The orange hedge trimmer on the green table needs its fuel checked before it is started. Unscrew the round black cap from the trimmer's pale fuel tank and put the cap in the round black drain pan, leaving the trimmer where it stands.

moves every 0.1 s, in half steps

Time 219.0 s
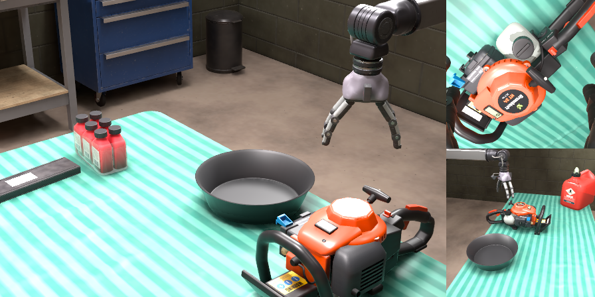C526 R574666602500600500599500489126t518426647i518574647m482574647r482426647e593605618

hold
R500500500500502500500t500506500i500494500m500494500r500506500
R502500499500506500500t500512500i500489500m500489500r500511500
R504500500500510500500t500511500i500489500m500489500r500511500
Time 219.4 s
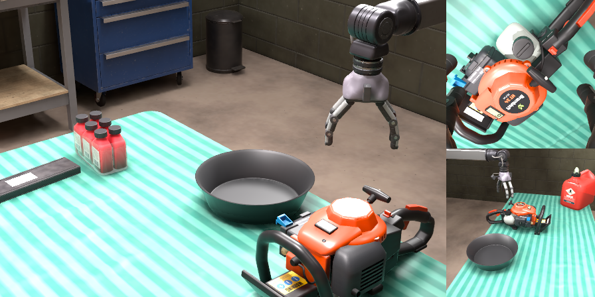C526 R574666602500600500599500486114t518435647i518565647m482565647r482435647e593605618

R504500500500512500500t500509499i500490499m500490499r500510499
R504500500500512500500t500506500i500489500m500489500r500511500
R504500500500512500500t500505500i500489500m500489500r500511500
R504500500500512500500t500505500i500488500m500488500r500512500
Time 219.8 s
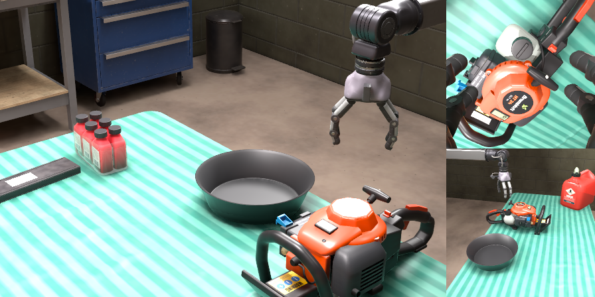C526 R575666602500600500597500477093t518443647i518552647m482552647r482448647e594605618

R504500500500510500500t500507500i500489500m500489500r500511500
R502500499500506500500t500508500i500489500m500489500r500511500
Rt500508500i500488500m500488500r500512500
Rt500508500i500495500m500495500r500505500
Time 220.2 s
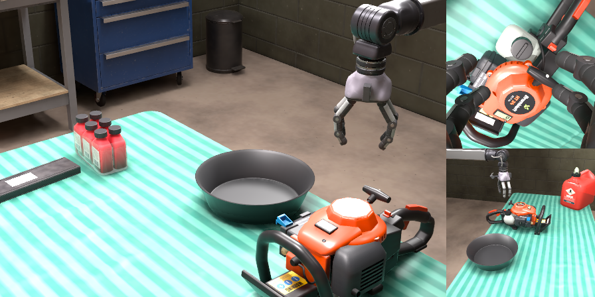C526 R576666602500600500596500473070t518453647i518539647m482539647r482461647e595605618

Rt500509500i500495500m500495500r500505500
Rt500509500i500497500m500497500r500503500
Rt500502499i500494499m500494499r500506499
R500510500t500513498i500478495m500478495r500522495e500510500
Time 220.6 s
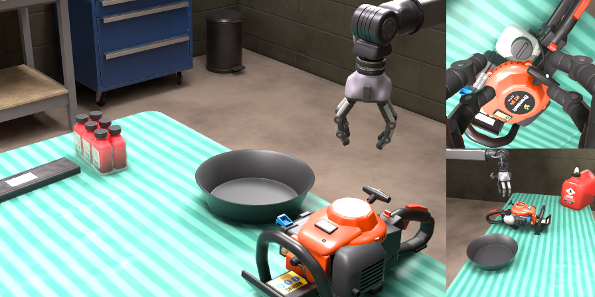C526 R576666602500600500596500474056t518461646i518533646m482533646r482467646e595605618

R500526500t500504500i500499500m500499500r500501500e500526500
R500542500i500505501m500505501r500495501e500538500
R500552500t500497501e500544500
R500554500e500544500
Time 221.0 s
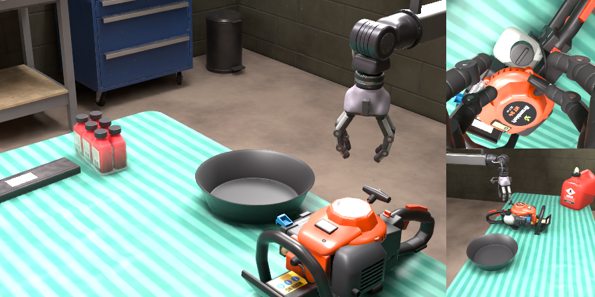C526 R576675602500600500596500474052t518465647i518534647m482534647r482466647e595612618

R500550500e500542500
R500540500e500540500
R500524500e500524500
hold
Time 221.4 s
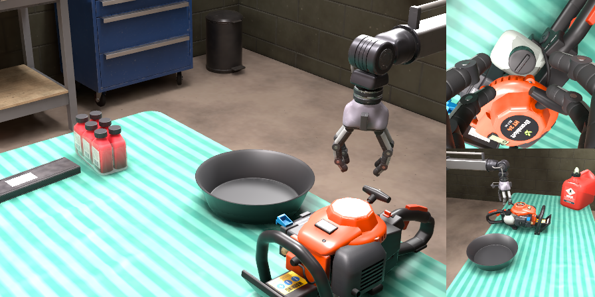C526 R576682602500600500596500474053t518465647i518534647m482534647r482466647e595621618

hold
R502498499t500502500i500498500m500498500r500502500
R501500497t500508500i500492500m500492500r500508500
R501500497t500512500i500488500m500488500r500512500
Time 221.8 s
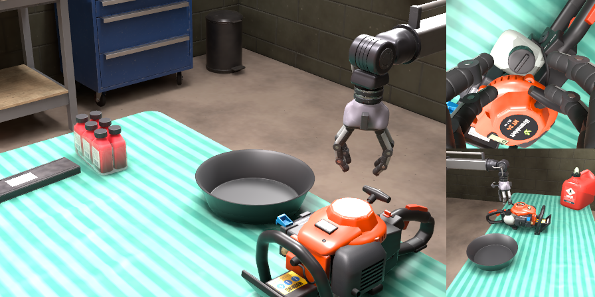C526 R576682602500600500596500474045t518470647i518530647m482530647r482470647e595620618

R501500497t500512500i500488500m500488500r500512500
R501500497t500508500
R501500497t500509497i500487496m500487496r500513496
Rt500502500i500498500m500498500r500502500
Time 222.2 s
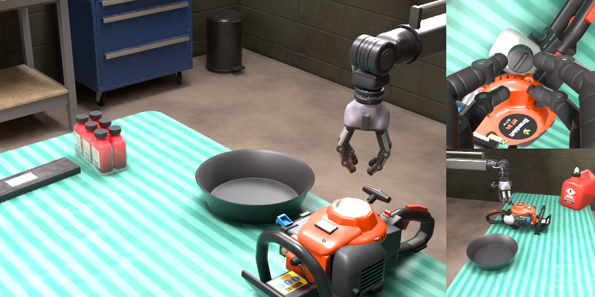C526 R576682601500600500596500474018t518482645i518517645m482517645r482483645e595620618

Rt500504499i500494499m500494499r500506499
Rt500514495i500481493m500481493r500519493
Rt500501500i500499500m500499500r500501500
Rt500507498i500489496m500489496r500511496
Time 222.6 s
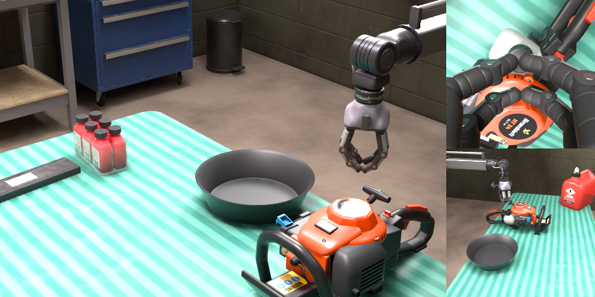C526 R576682601500600500596500474004t518489644i518508643m482509643r482491643e595620617

R500508500t500492503i500511504m500510504r500490504e500508500
R500524500t500494502e500524500
R500542500i500510504e500538500
R500552500e500544500
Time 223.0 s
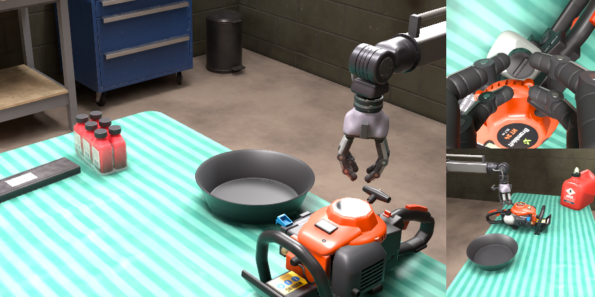C526 R576688601500600500596500474017t518483646i518516646m482516646r482484646e595625618

R500558500e500546500
R500558500e500544500
R500556500e500544500
R500550500e500542500
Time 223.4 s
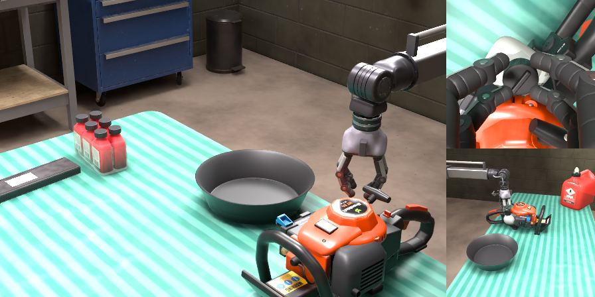C526 R576698601500600500596500474019t518482646i518517647m482517646r482483646e595635618

R500534500e500534500
hold
hold
hold
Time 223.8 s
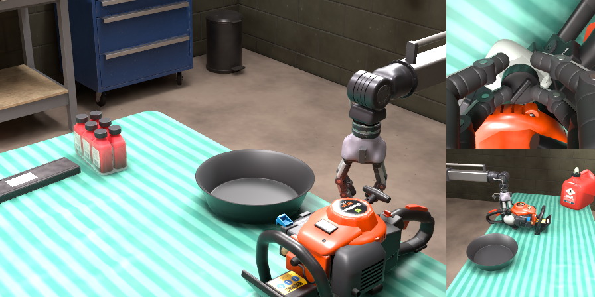C526 R576701601500600500596500474019t518482646i518517647m482517646r482483646e595639618

Rm500501501
Rr500499501
R499502498500494500500t500504501i500496500m500497501r500503501
R497502499500482500500
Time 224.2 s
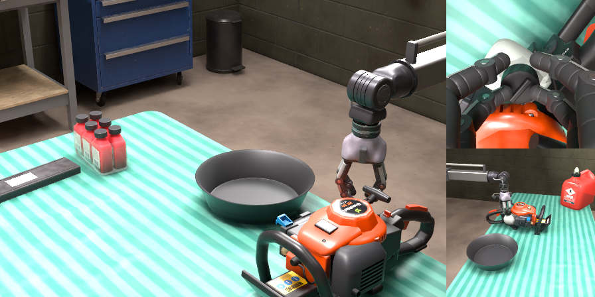C526 R576701601500600499597500477015t518484647i518516647m482516647r482484647e595639618

R496502500500474500500t500502499i500495498m500496499r500504499
R493502498502470499500t500509496i500485494m500485494r500516494
R493502498502468499500t500501500i500499500m500498500r500502500
R493500498502468499500i500503502
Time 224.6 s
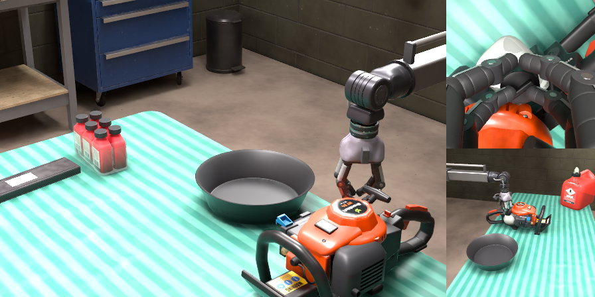C526 R575701601500600500600500499003t518489645i518508645m482513646r482487646e594640618

R493500498500468500500
R493500498500468500500m500499501r500501501
R495502498500466500500
R495502498502466499500
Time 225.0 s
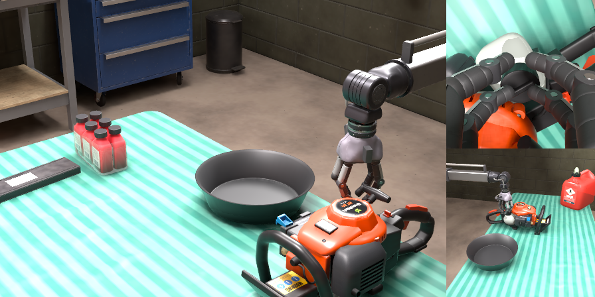C526 R574701601500600499598500521010t518487647i518513647m482514647r482485647e593639618

R495502498502466499500
R494502496503466501500m500498500r500503500
R494502496503464501500
R494502496502464499500m500497500
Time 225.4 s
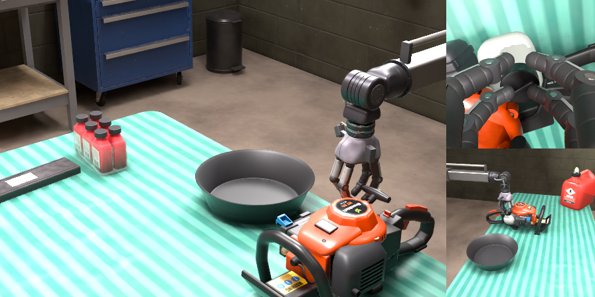C526 R573701601500600500590500543010t518487647i518513647m482514647r482485647e592639617

R496502495500472500500r500504500
R497502497500484500500
hold
hold
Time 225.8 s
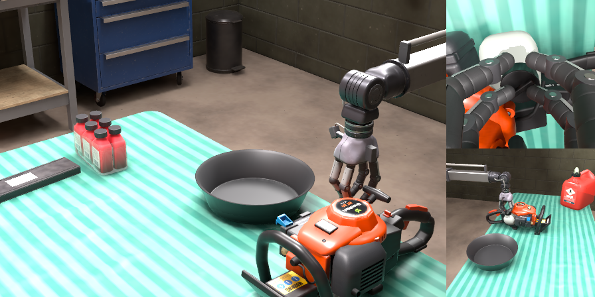C526 R573701601500600499586500552010t518487647i518513647m482514647r482486647e591639617

R496502508494512496500t500498500i500502500m500499500r500502500
R492502518486526492500t500496500i500505500m500502500r500499500
R489500521490532495500t500496500i500504500m500503500r500498500
R488500519497532499500m500503500r500496500
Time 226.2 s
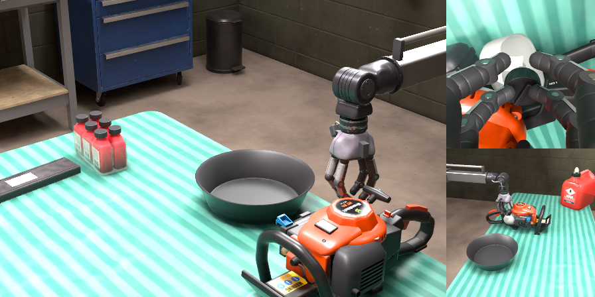C526 R572701603503600491594500535017t518483647i518517647m482517647r482486647e589640623

R488500513500530500500
R484500510500526500500
R483500506500516500500
R484500502m500497499
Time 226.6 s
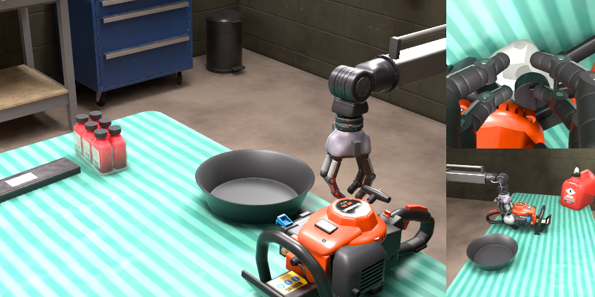C526 R569701605503600491598499520018t518483647i518517647m482521648r482483647e588639626

R484500497498502501500m500496499
R483500495m500494498
R485500493m500493498
R487502488m500491498
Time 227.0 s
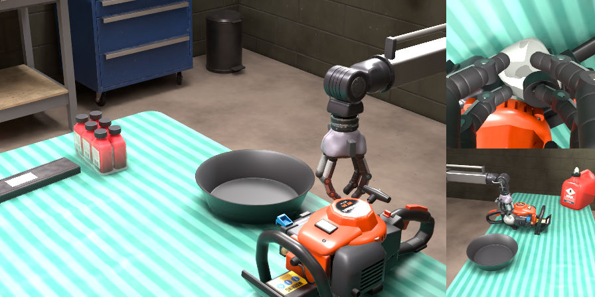C526 R567700604503599490598500520018t518483647i518517647m482522647r482483647e585639625

R489502487m500491498
R492502484498500501500m500490498
R496500482m500490498
R498500484498502501500m500490498
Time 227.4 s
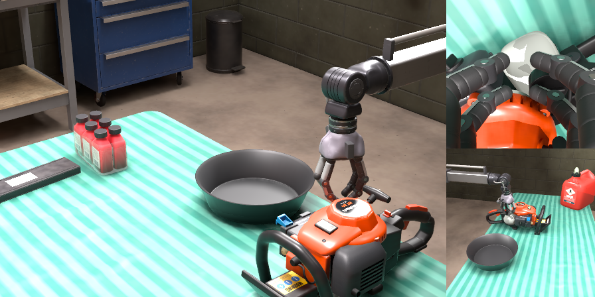C526 R566700601503599489598500520018t518483647i518517647m482515646r482483647e584639623

R501500485m500494498
R503500486496500500500m500497499
R500498496484502497500m500501500
R500492506477506496500m500504502
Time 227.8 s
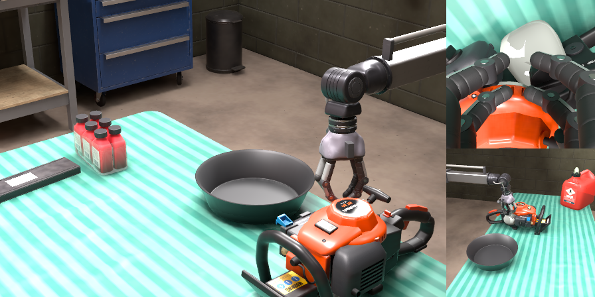C526 R566700599504598481598500519018t518483647i518517647m482511645r482483647e584640624

R510492511482516498500m500506502
R524496508493528498500
R532500507500534500500m500504501
R534500507500536500500
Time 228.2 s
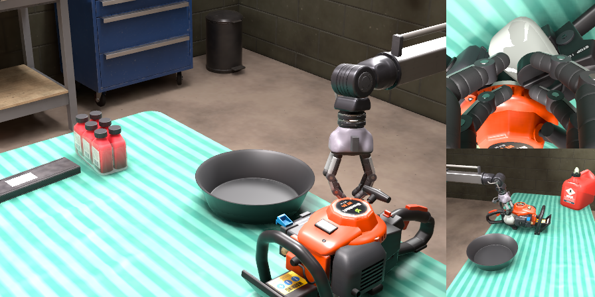C526 R571699601499597476600500498018t518483647i518517647m482516647r482483647e590639630

R534500505500536500500
R529500502500534500500
R518500502500520500500
R504500500
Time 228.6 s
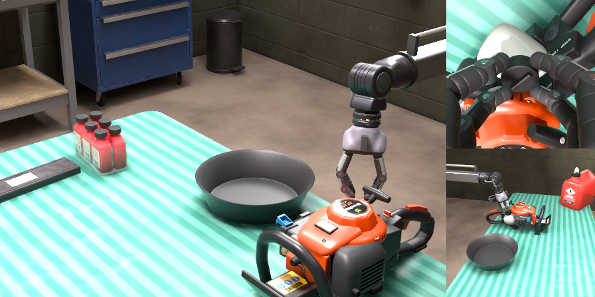C526 R576699601495597476598500479018t518483647i518517647m482517647r482483647e599639631

R498500501500502500500
hold
R500500500
R499502498502498499500
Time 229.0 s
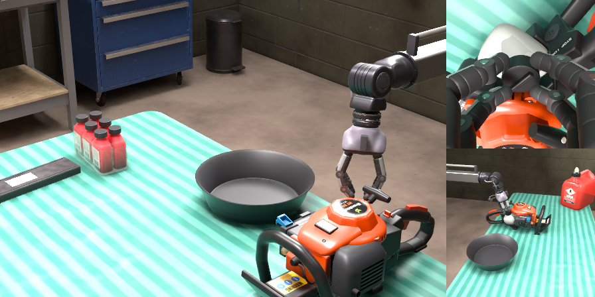C526 R576699601495597477598500478018t518483647i518517647m482517647r482483647e599639631

R501506497514498497500
R499510496524498495500
R497508497520486497500
R496502500508470499500
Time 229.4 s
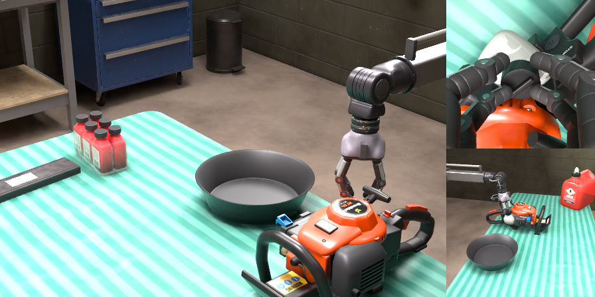C526 R576701601498599489599500486018t518483647i518517647m482517647r482483647e596639624

R494500502502464499500
R494500500500462500500
R494500500500462500500
R494500500500466500500
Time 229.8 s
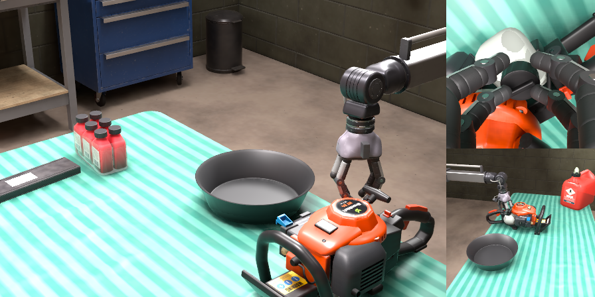C526 R574701601501599489599500514018t518483647i518517647m482517647r482483647e593640624

R494500507499480498500
R494500513497492499500
R493500515
R490500514
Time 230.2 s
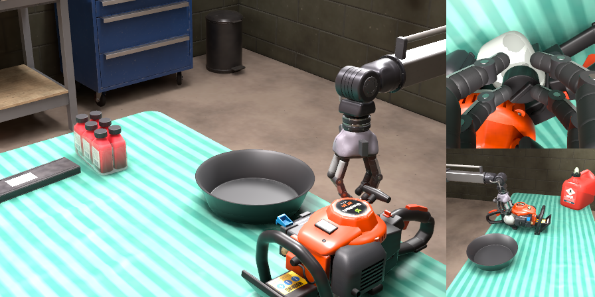C526 R573700603503599487598500520018t518483647i518517647m482518647r482483647e591640626

R487500511
R484500510
R482500509498502501500m500498499
R483500506
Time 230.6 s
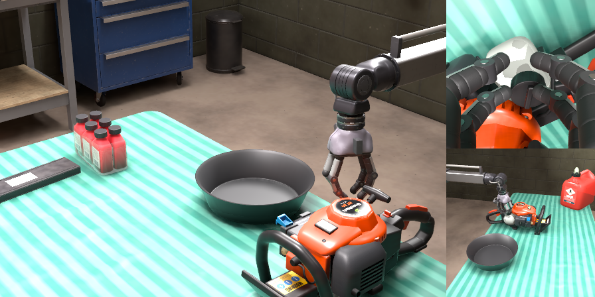C526 R570700605503599487598500520018t518483647i518517647m482520647r482483647e589640628

R482500502
R482500498m500496499
R483500495498500501500m500494499
R484500491
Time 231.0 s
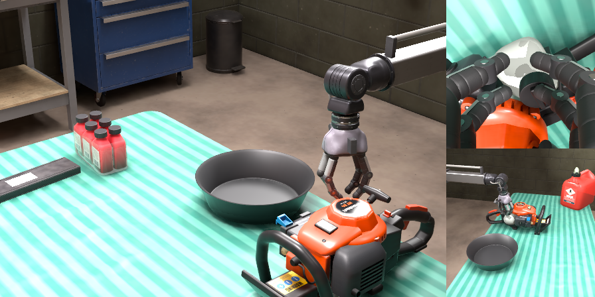C526 R568700604503599486598500521018t518483647i518517647m482521647r482483647e586640628

R485500488m500492498
R486500486
R490500484m500491498
R494502483498502501500m500490498
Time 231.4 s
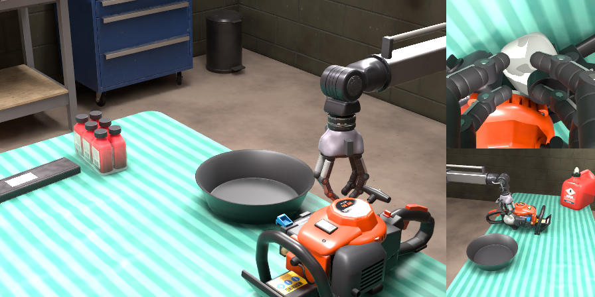C526 R566700602503599486598500521018t518483647i518517647m482519647r482483647e584639626

R499500481m500490498
R502500482496502500500m500493498
R501496491487504499500
R501492504480508497500m500499500
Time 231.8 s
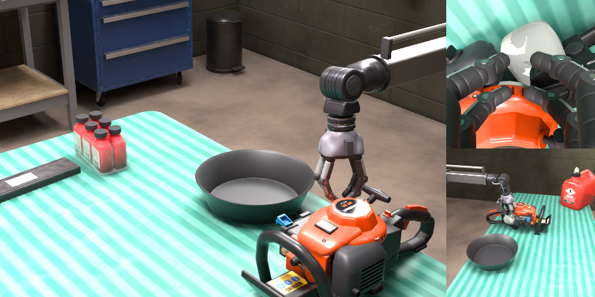C526 R566700600504598479598500519018t518483647i518517647m482511645r482483647e583640626

R512492509484518497500m500505501
R522496507493528498500m500506502
R532498505498534501500
R536500506500534500500m500503501
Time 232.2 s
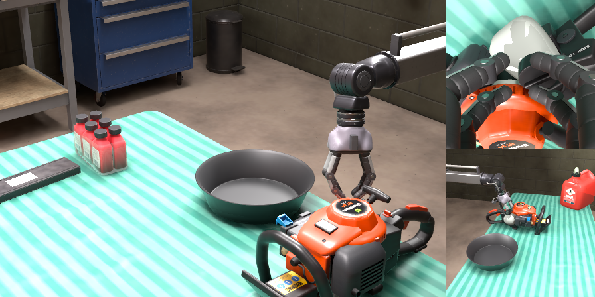C526 R571699601499596473600500498018t518483647i518517647m482516646r482483647e590640632

R536500504500536500500
R530500500500534500500
R516500498500520500500
hold
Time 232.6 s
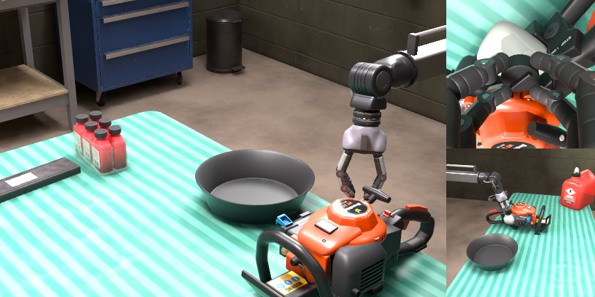C526 R576699601494596474598500479018t518483647i518517647m482517647r482483647e599640633

hold
R500502500504506499500t500498500i500503500m500503500r500498500
R502502499506512498500t500492500i500508500m500508500r500492500
R504504499510514498500t500487500i500513500m500514500r500487500
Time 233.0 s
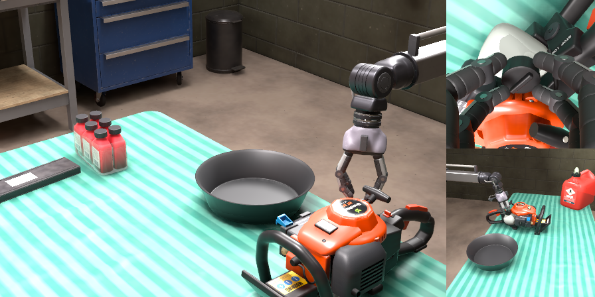C526 R576699601494597477596500473028t518478647i518521647m482521647r482479647e599640631

R504506499514512497500t500485500i500515500m500516500r500484500
R501506497517510494500
R499506496519508493500
R499504496523506492500
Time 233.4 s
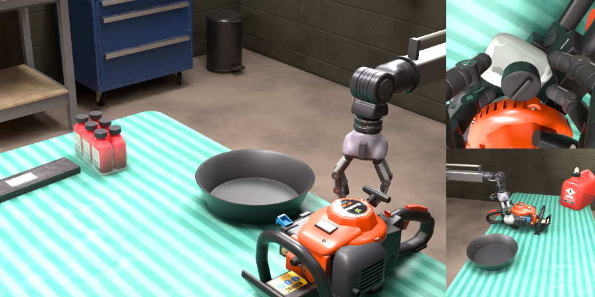C526 R576701601497599490594500466053t518465647i518534647m482535647r482465647e598640624

R500502496524504491500
R499502498517502494500i500501500
hold
hold
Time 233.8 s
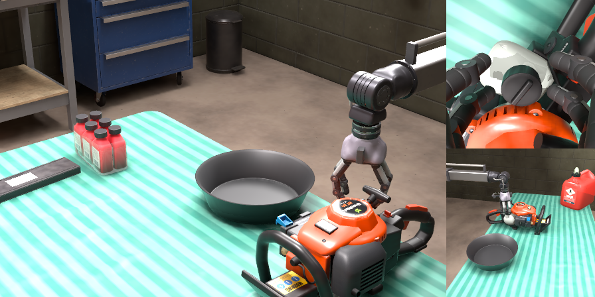C526 R576701601500600500594500465054t518465647i518535647m482535647r482465647e595640617

hold
hold
R499506498e502506499
R499514498e502516499
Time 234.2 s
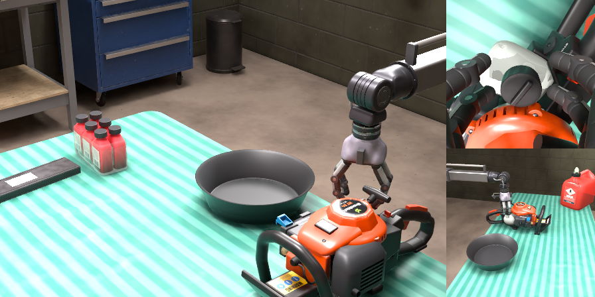C526 R576702601500600500594500465054t518465647i518535647m482535647r482465647e595640617

R500518500e502518499
hold
hold
hold
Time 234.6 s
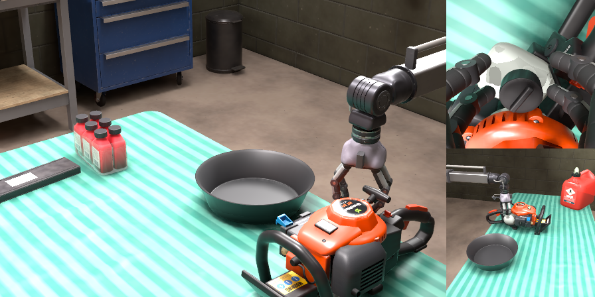C526 R576704601500600500594500465054t518465647i518535647m482535647r482465647e595642617

hold
Rt500504500i500496500m500497500r500504500
Rt500505500i500495500m500495500r500505500
Rt500505500i500495500m500495500r500505500
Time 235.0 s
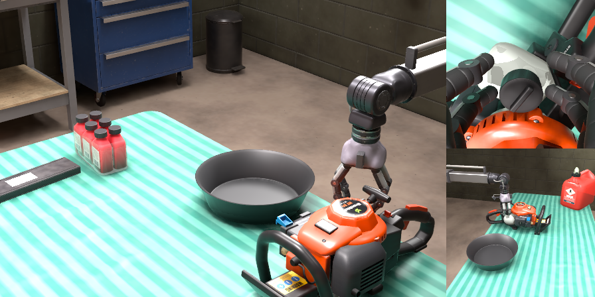C526 R576704601500600500594500465047t518469647i518532647m482532647r482468647e595642617

Rt500506500i500495500m500495500r500505500
Rt500505500i500495500m500495500r500506500
Ri500495500m500495500
Rt500505498i500491497m500491497r500510497
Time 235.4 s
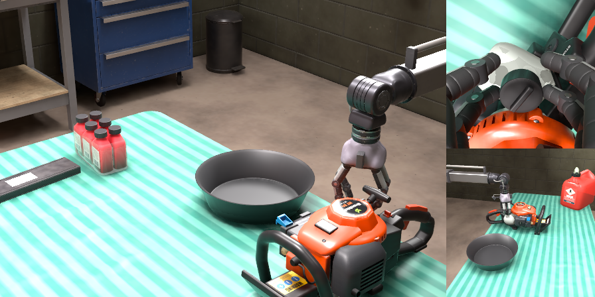C526 R576704601500600500594500465036t518474647i518526647m482529647r482471647e595642617

Rt500511496i500483494m500482494r500519494
R500500500500496500500t500499500i500501500m500496499r500503499
R498500501500482500500t500496502r500503500
R496500501500468500500t500494502m500495500r500504500
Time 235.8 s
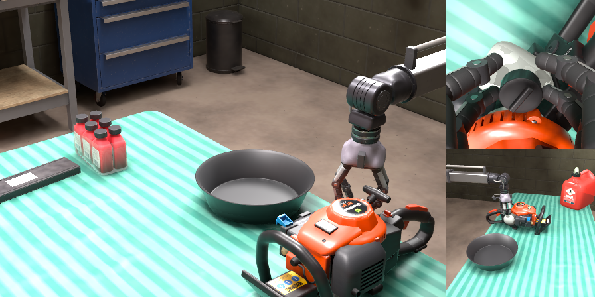C526 R576704601500600500596500473031t518476646i518523646m482529647r482471647e595642617

R494500500500462500500
R494500500500462500500m500494500r500506499
R494500500500460500500m500493500r500507499
R494500500500460500500m500493499
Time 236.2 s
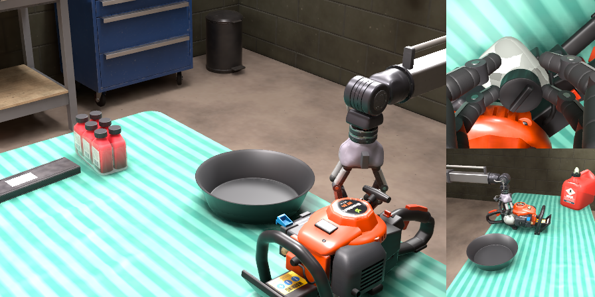C526 R575704601500600500600500503034t518475646i518525646m482528648r482471647e594642617

R494500500500462500500m500492499r500508498
R496500500500466500500r500509498
R497500499500480500500m500492498r500510498
Rm500491498
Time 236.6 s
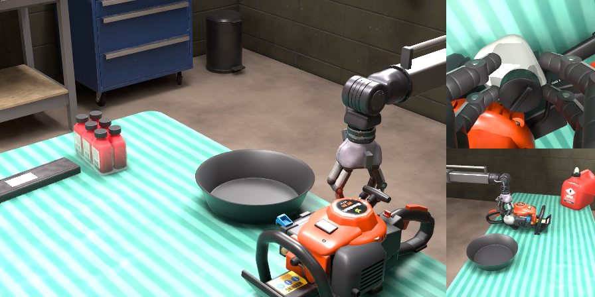C526 R574704601500600500597500523034t518475646i518525646m482528647r482471647e593642617

Rr500511498
R500500500
R500498500m500490497r500512497
R500490500r500513497e500488500
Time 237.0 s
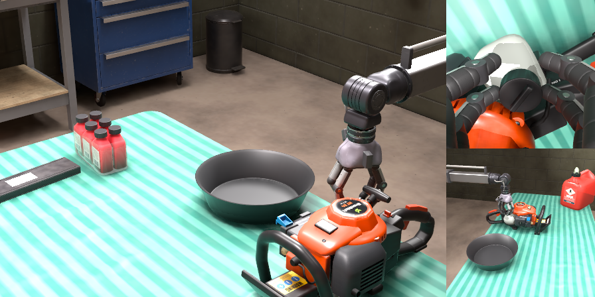C526 R574703601500600500597500523034t518475646i518525646m482528647r482472647e593642617

R500476500m500489497e500476500
R500468500r500514497e500468500
R500476500m500488497e500476500
Rr500514496
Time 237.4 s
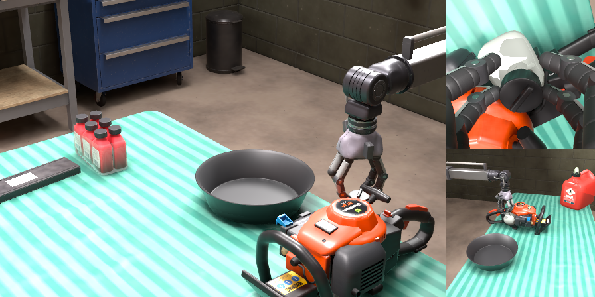C526 R574698601500600500597500523034t518475646i518525646m482528647r482472647e593637617

Rm500487496r500515496
hold
Rm500486496r500515496
Rm500485496r500516496
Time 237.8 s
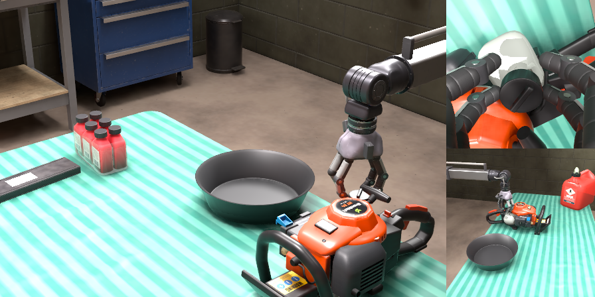C526 R574698601500600500597500523034t518475646i518525646m482528647r482473647e593637617

R497500503
R489500510500498500500r500517495
R480500522500496500500m500484496
R468500535
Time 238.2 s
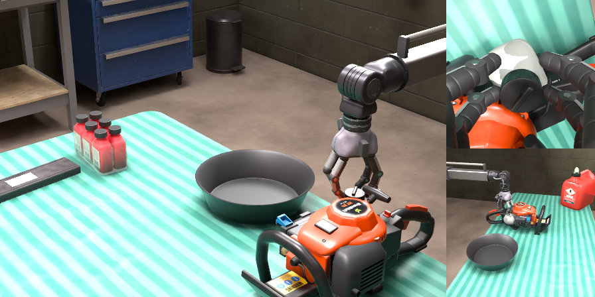C526 R571698604500600500597500524034t518475646i518525646m482528647r482473647e591637619

R458500547m500483495r500518495
R446500562
R441500573m500482495
R437500578500502500500
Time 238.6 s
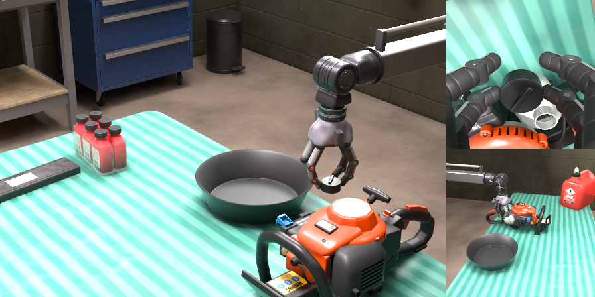C526 R559698619500600500597500524034t518475646i518525646m482528647r482473647e581637631

R435500584500506500500m500481495r500519494
R436500585500510500500
R434500588501512502500m500480495r500520494
R436500585501512502500
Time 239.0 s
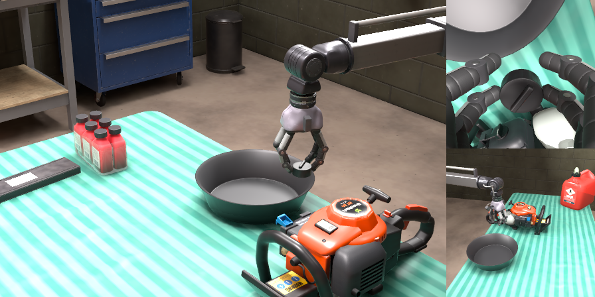C526 R545698638500600500599500517034t518475646i518525646m482528647r482473647e568637648

R434500586500514500500m500479494
R434500586500514500500r500520494
R437500585500512500500m500478494r500521494
R442500579502510499500
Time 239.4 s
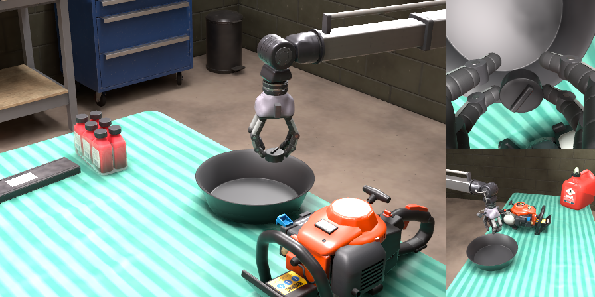C526 R530698656500600499600500507034t518475646i518525646m482528647r482473647e555637665

R448500568503510501500m500477493
R457500556501508502500r500522493
R467500544500506500500
R477500530500504500500r500523493
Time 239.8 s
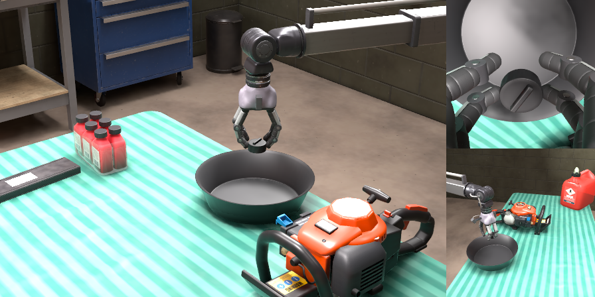C526 R522698668500600500600500502034t518475646i518525646m482527647r482473647e546637676

R485500518m500476492
R495500508500502500500
R499500503r500524492
Rm500475492
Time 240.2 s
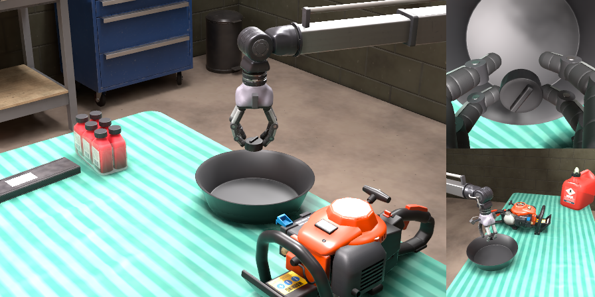C526 R520698670500600500600500501034t518475646i518525646m482527647r482473647e544637678

hold
R500502500m500475491r500525492
R500510500m500474491e502510499
R500522500r500525491e502522499
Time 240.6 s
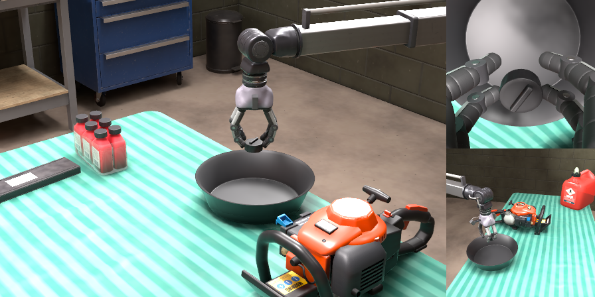C526 R520700670500600500600500501034t518475646i518525646m482527647r482473647e544638678

R500536500r500526491e502534499
R500548500e502542499
R500558500m500473490e502546499
R500560500r500527490e502544499
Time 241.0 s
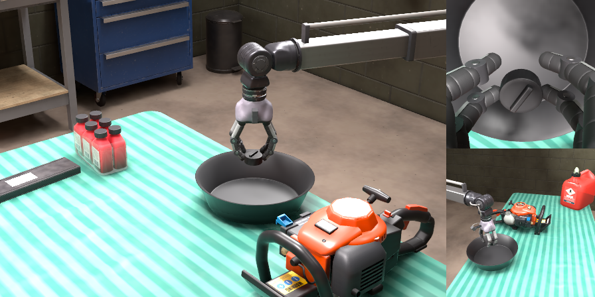C526 R520709670500600500600500501034t518475646i518525646m482527647r482473647e544646678

R500556500e502542499
R500558500e502544499
R500558500m500472490r500528490e502544499
R500556500e502542499
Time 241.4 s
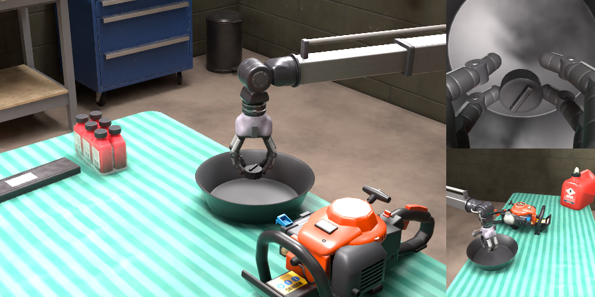C526 R521719670500600500600500501034t518475646i518525646m482527647r482473647e544656678

R500558500m500472489e502544499
R500556500e502544499
R500556500m500471489r500529489e502544499
R500554500e502544499
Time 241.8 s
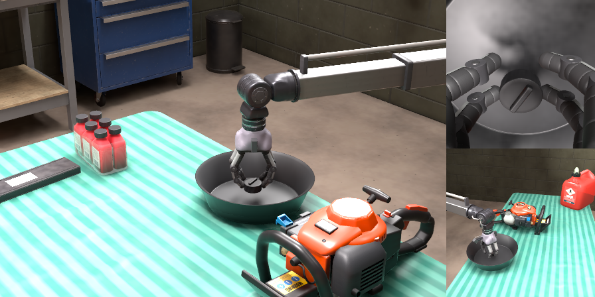C526 R521729670500600500600500501034t518475646i518525646m482527647r482473647e544666678

R500548500m500471489r500530489e502544499
R500534500e502534499
R500518500e502518499
R500502500m500470488r500531488
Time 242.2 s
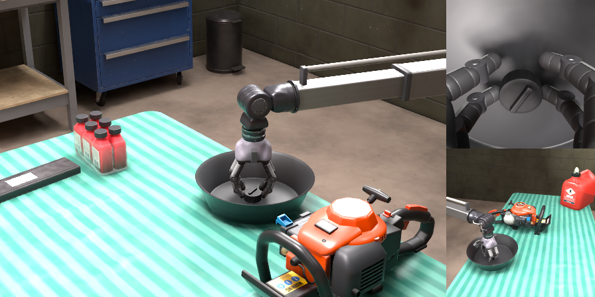C526 R521735670500600500600500501034t518475646i518525646m482527647r482473647e544674678

hold
hold
Rm500469488
Rt500498500i500502500m500471489r500530488
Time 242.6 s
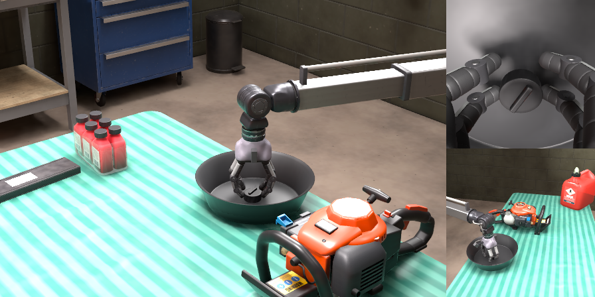C526 R521735670500600500600500501035t518475646i518525646m482527647r482473647e544673678

Rt500492500i500508500m500477491r500524490
R501500502t500487500i500513500m500484493r500517493
Rt500484500i500517500m500492495r500509495
R500500504t500485500i500516500m500498497r500503497
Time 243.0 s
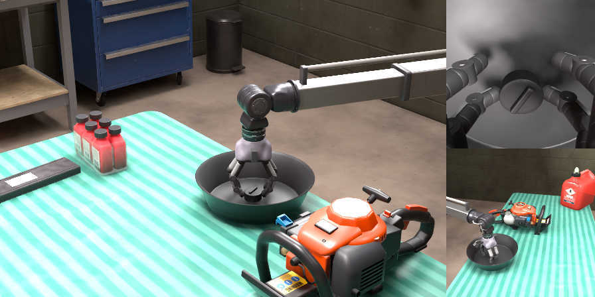C526 R521735670500600500600500501064t518460647i518540646m482528645r482472645e544673678

Rm500501499r500499499
Rm500504500r500496500
Rm500507501r500492501
Rm500510502r500489502
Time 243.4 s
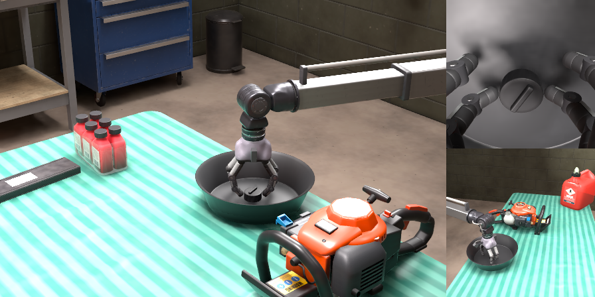C526 R520735670500600500600500501078t518453647i518547646m482534645r482467645e544673679

Rm500514502r500486502
Rm500512501r500488501
R500490500e502490499
R500476500r500496500e502476499
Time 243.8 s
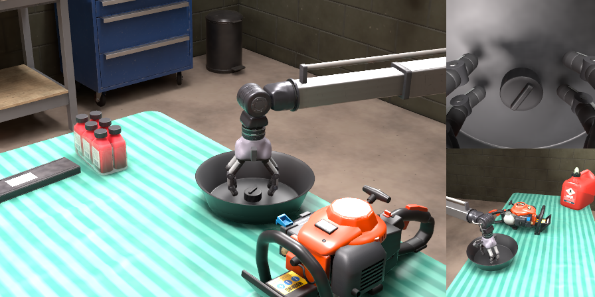C526 R520733670500600500600500501079t518453647i518547646m482546647r482454646e544673679

R500462500e502464499
R500450500e502458499
R500444500e502456499
R500444500e502456499
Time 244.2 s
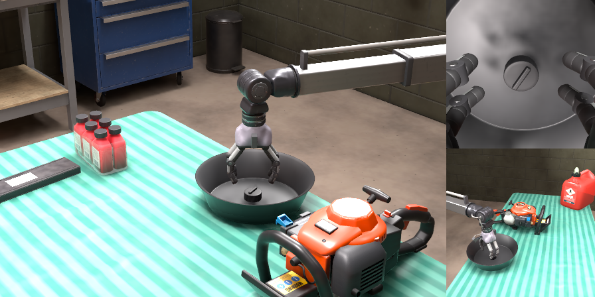C526 R520724670500600500600500501079t518453647i518547646m482547646r482453647e544664679

R500444500e502456499
R500444500e502456499
R500442500e502456499
R500444500e502456499
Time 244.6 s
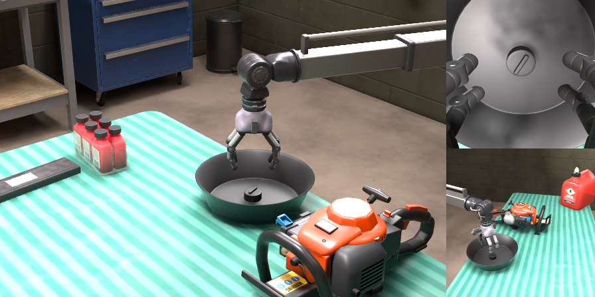C526 R521714670500600500600500501079t518453647i518547646m482547646r482453647e544654679

R500444500e502458499
R500450500e502458499
R500460500e502460499
R500478500
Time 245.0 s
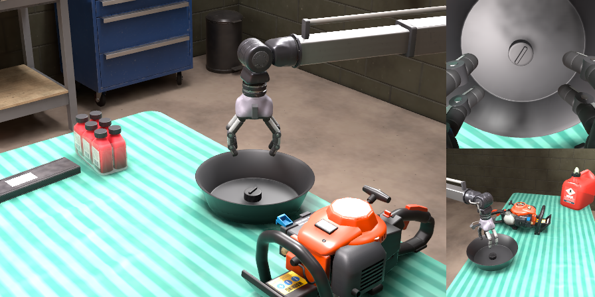C526 R521705670500600500600500501079t518453647i518547646m482547646r482453647e544644679

hold
hold
hold
hold
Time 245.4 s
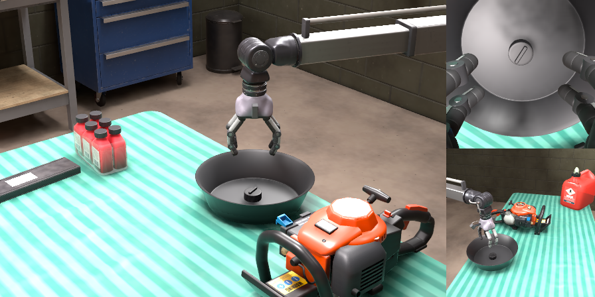C526 R521705670500600500600500501079t518453647i518547646m482547646r482453647e544644679

hold
hold
hold
hold
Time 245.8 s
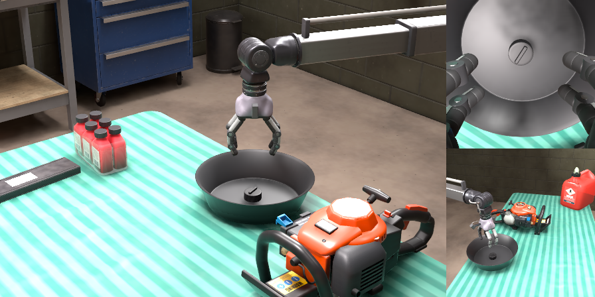C526 R521705670500600500600500501079t518453647i518547646m482547646r482453647e544644679

hold
hold
hold
hold
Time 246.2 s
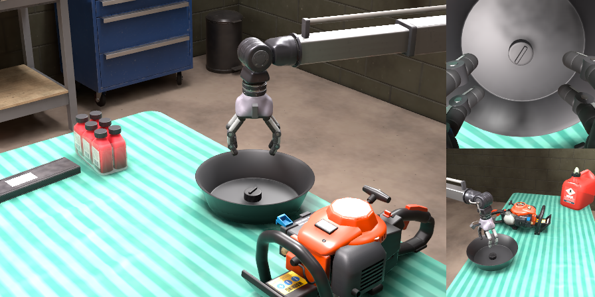C526 R521705670500600500600500501079t518453647i518547646m482547646r482453647e544644679

hold
hold
hold
hold
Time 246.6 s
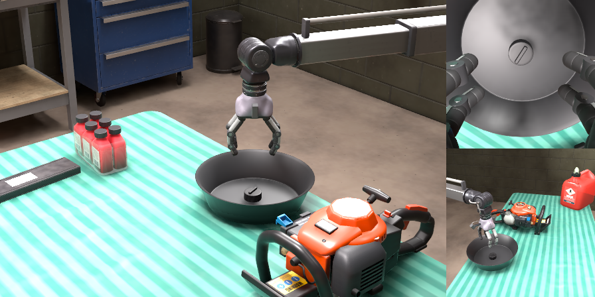C526 R521705670500600500600500501079t518453647i518547646m482547646r482453647e544644679

done
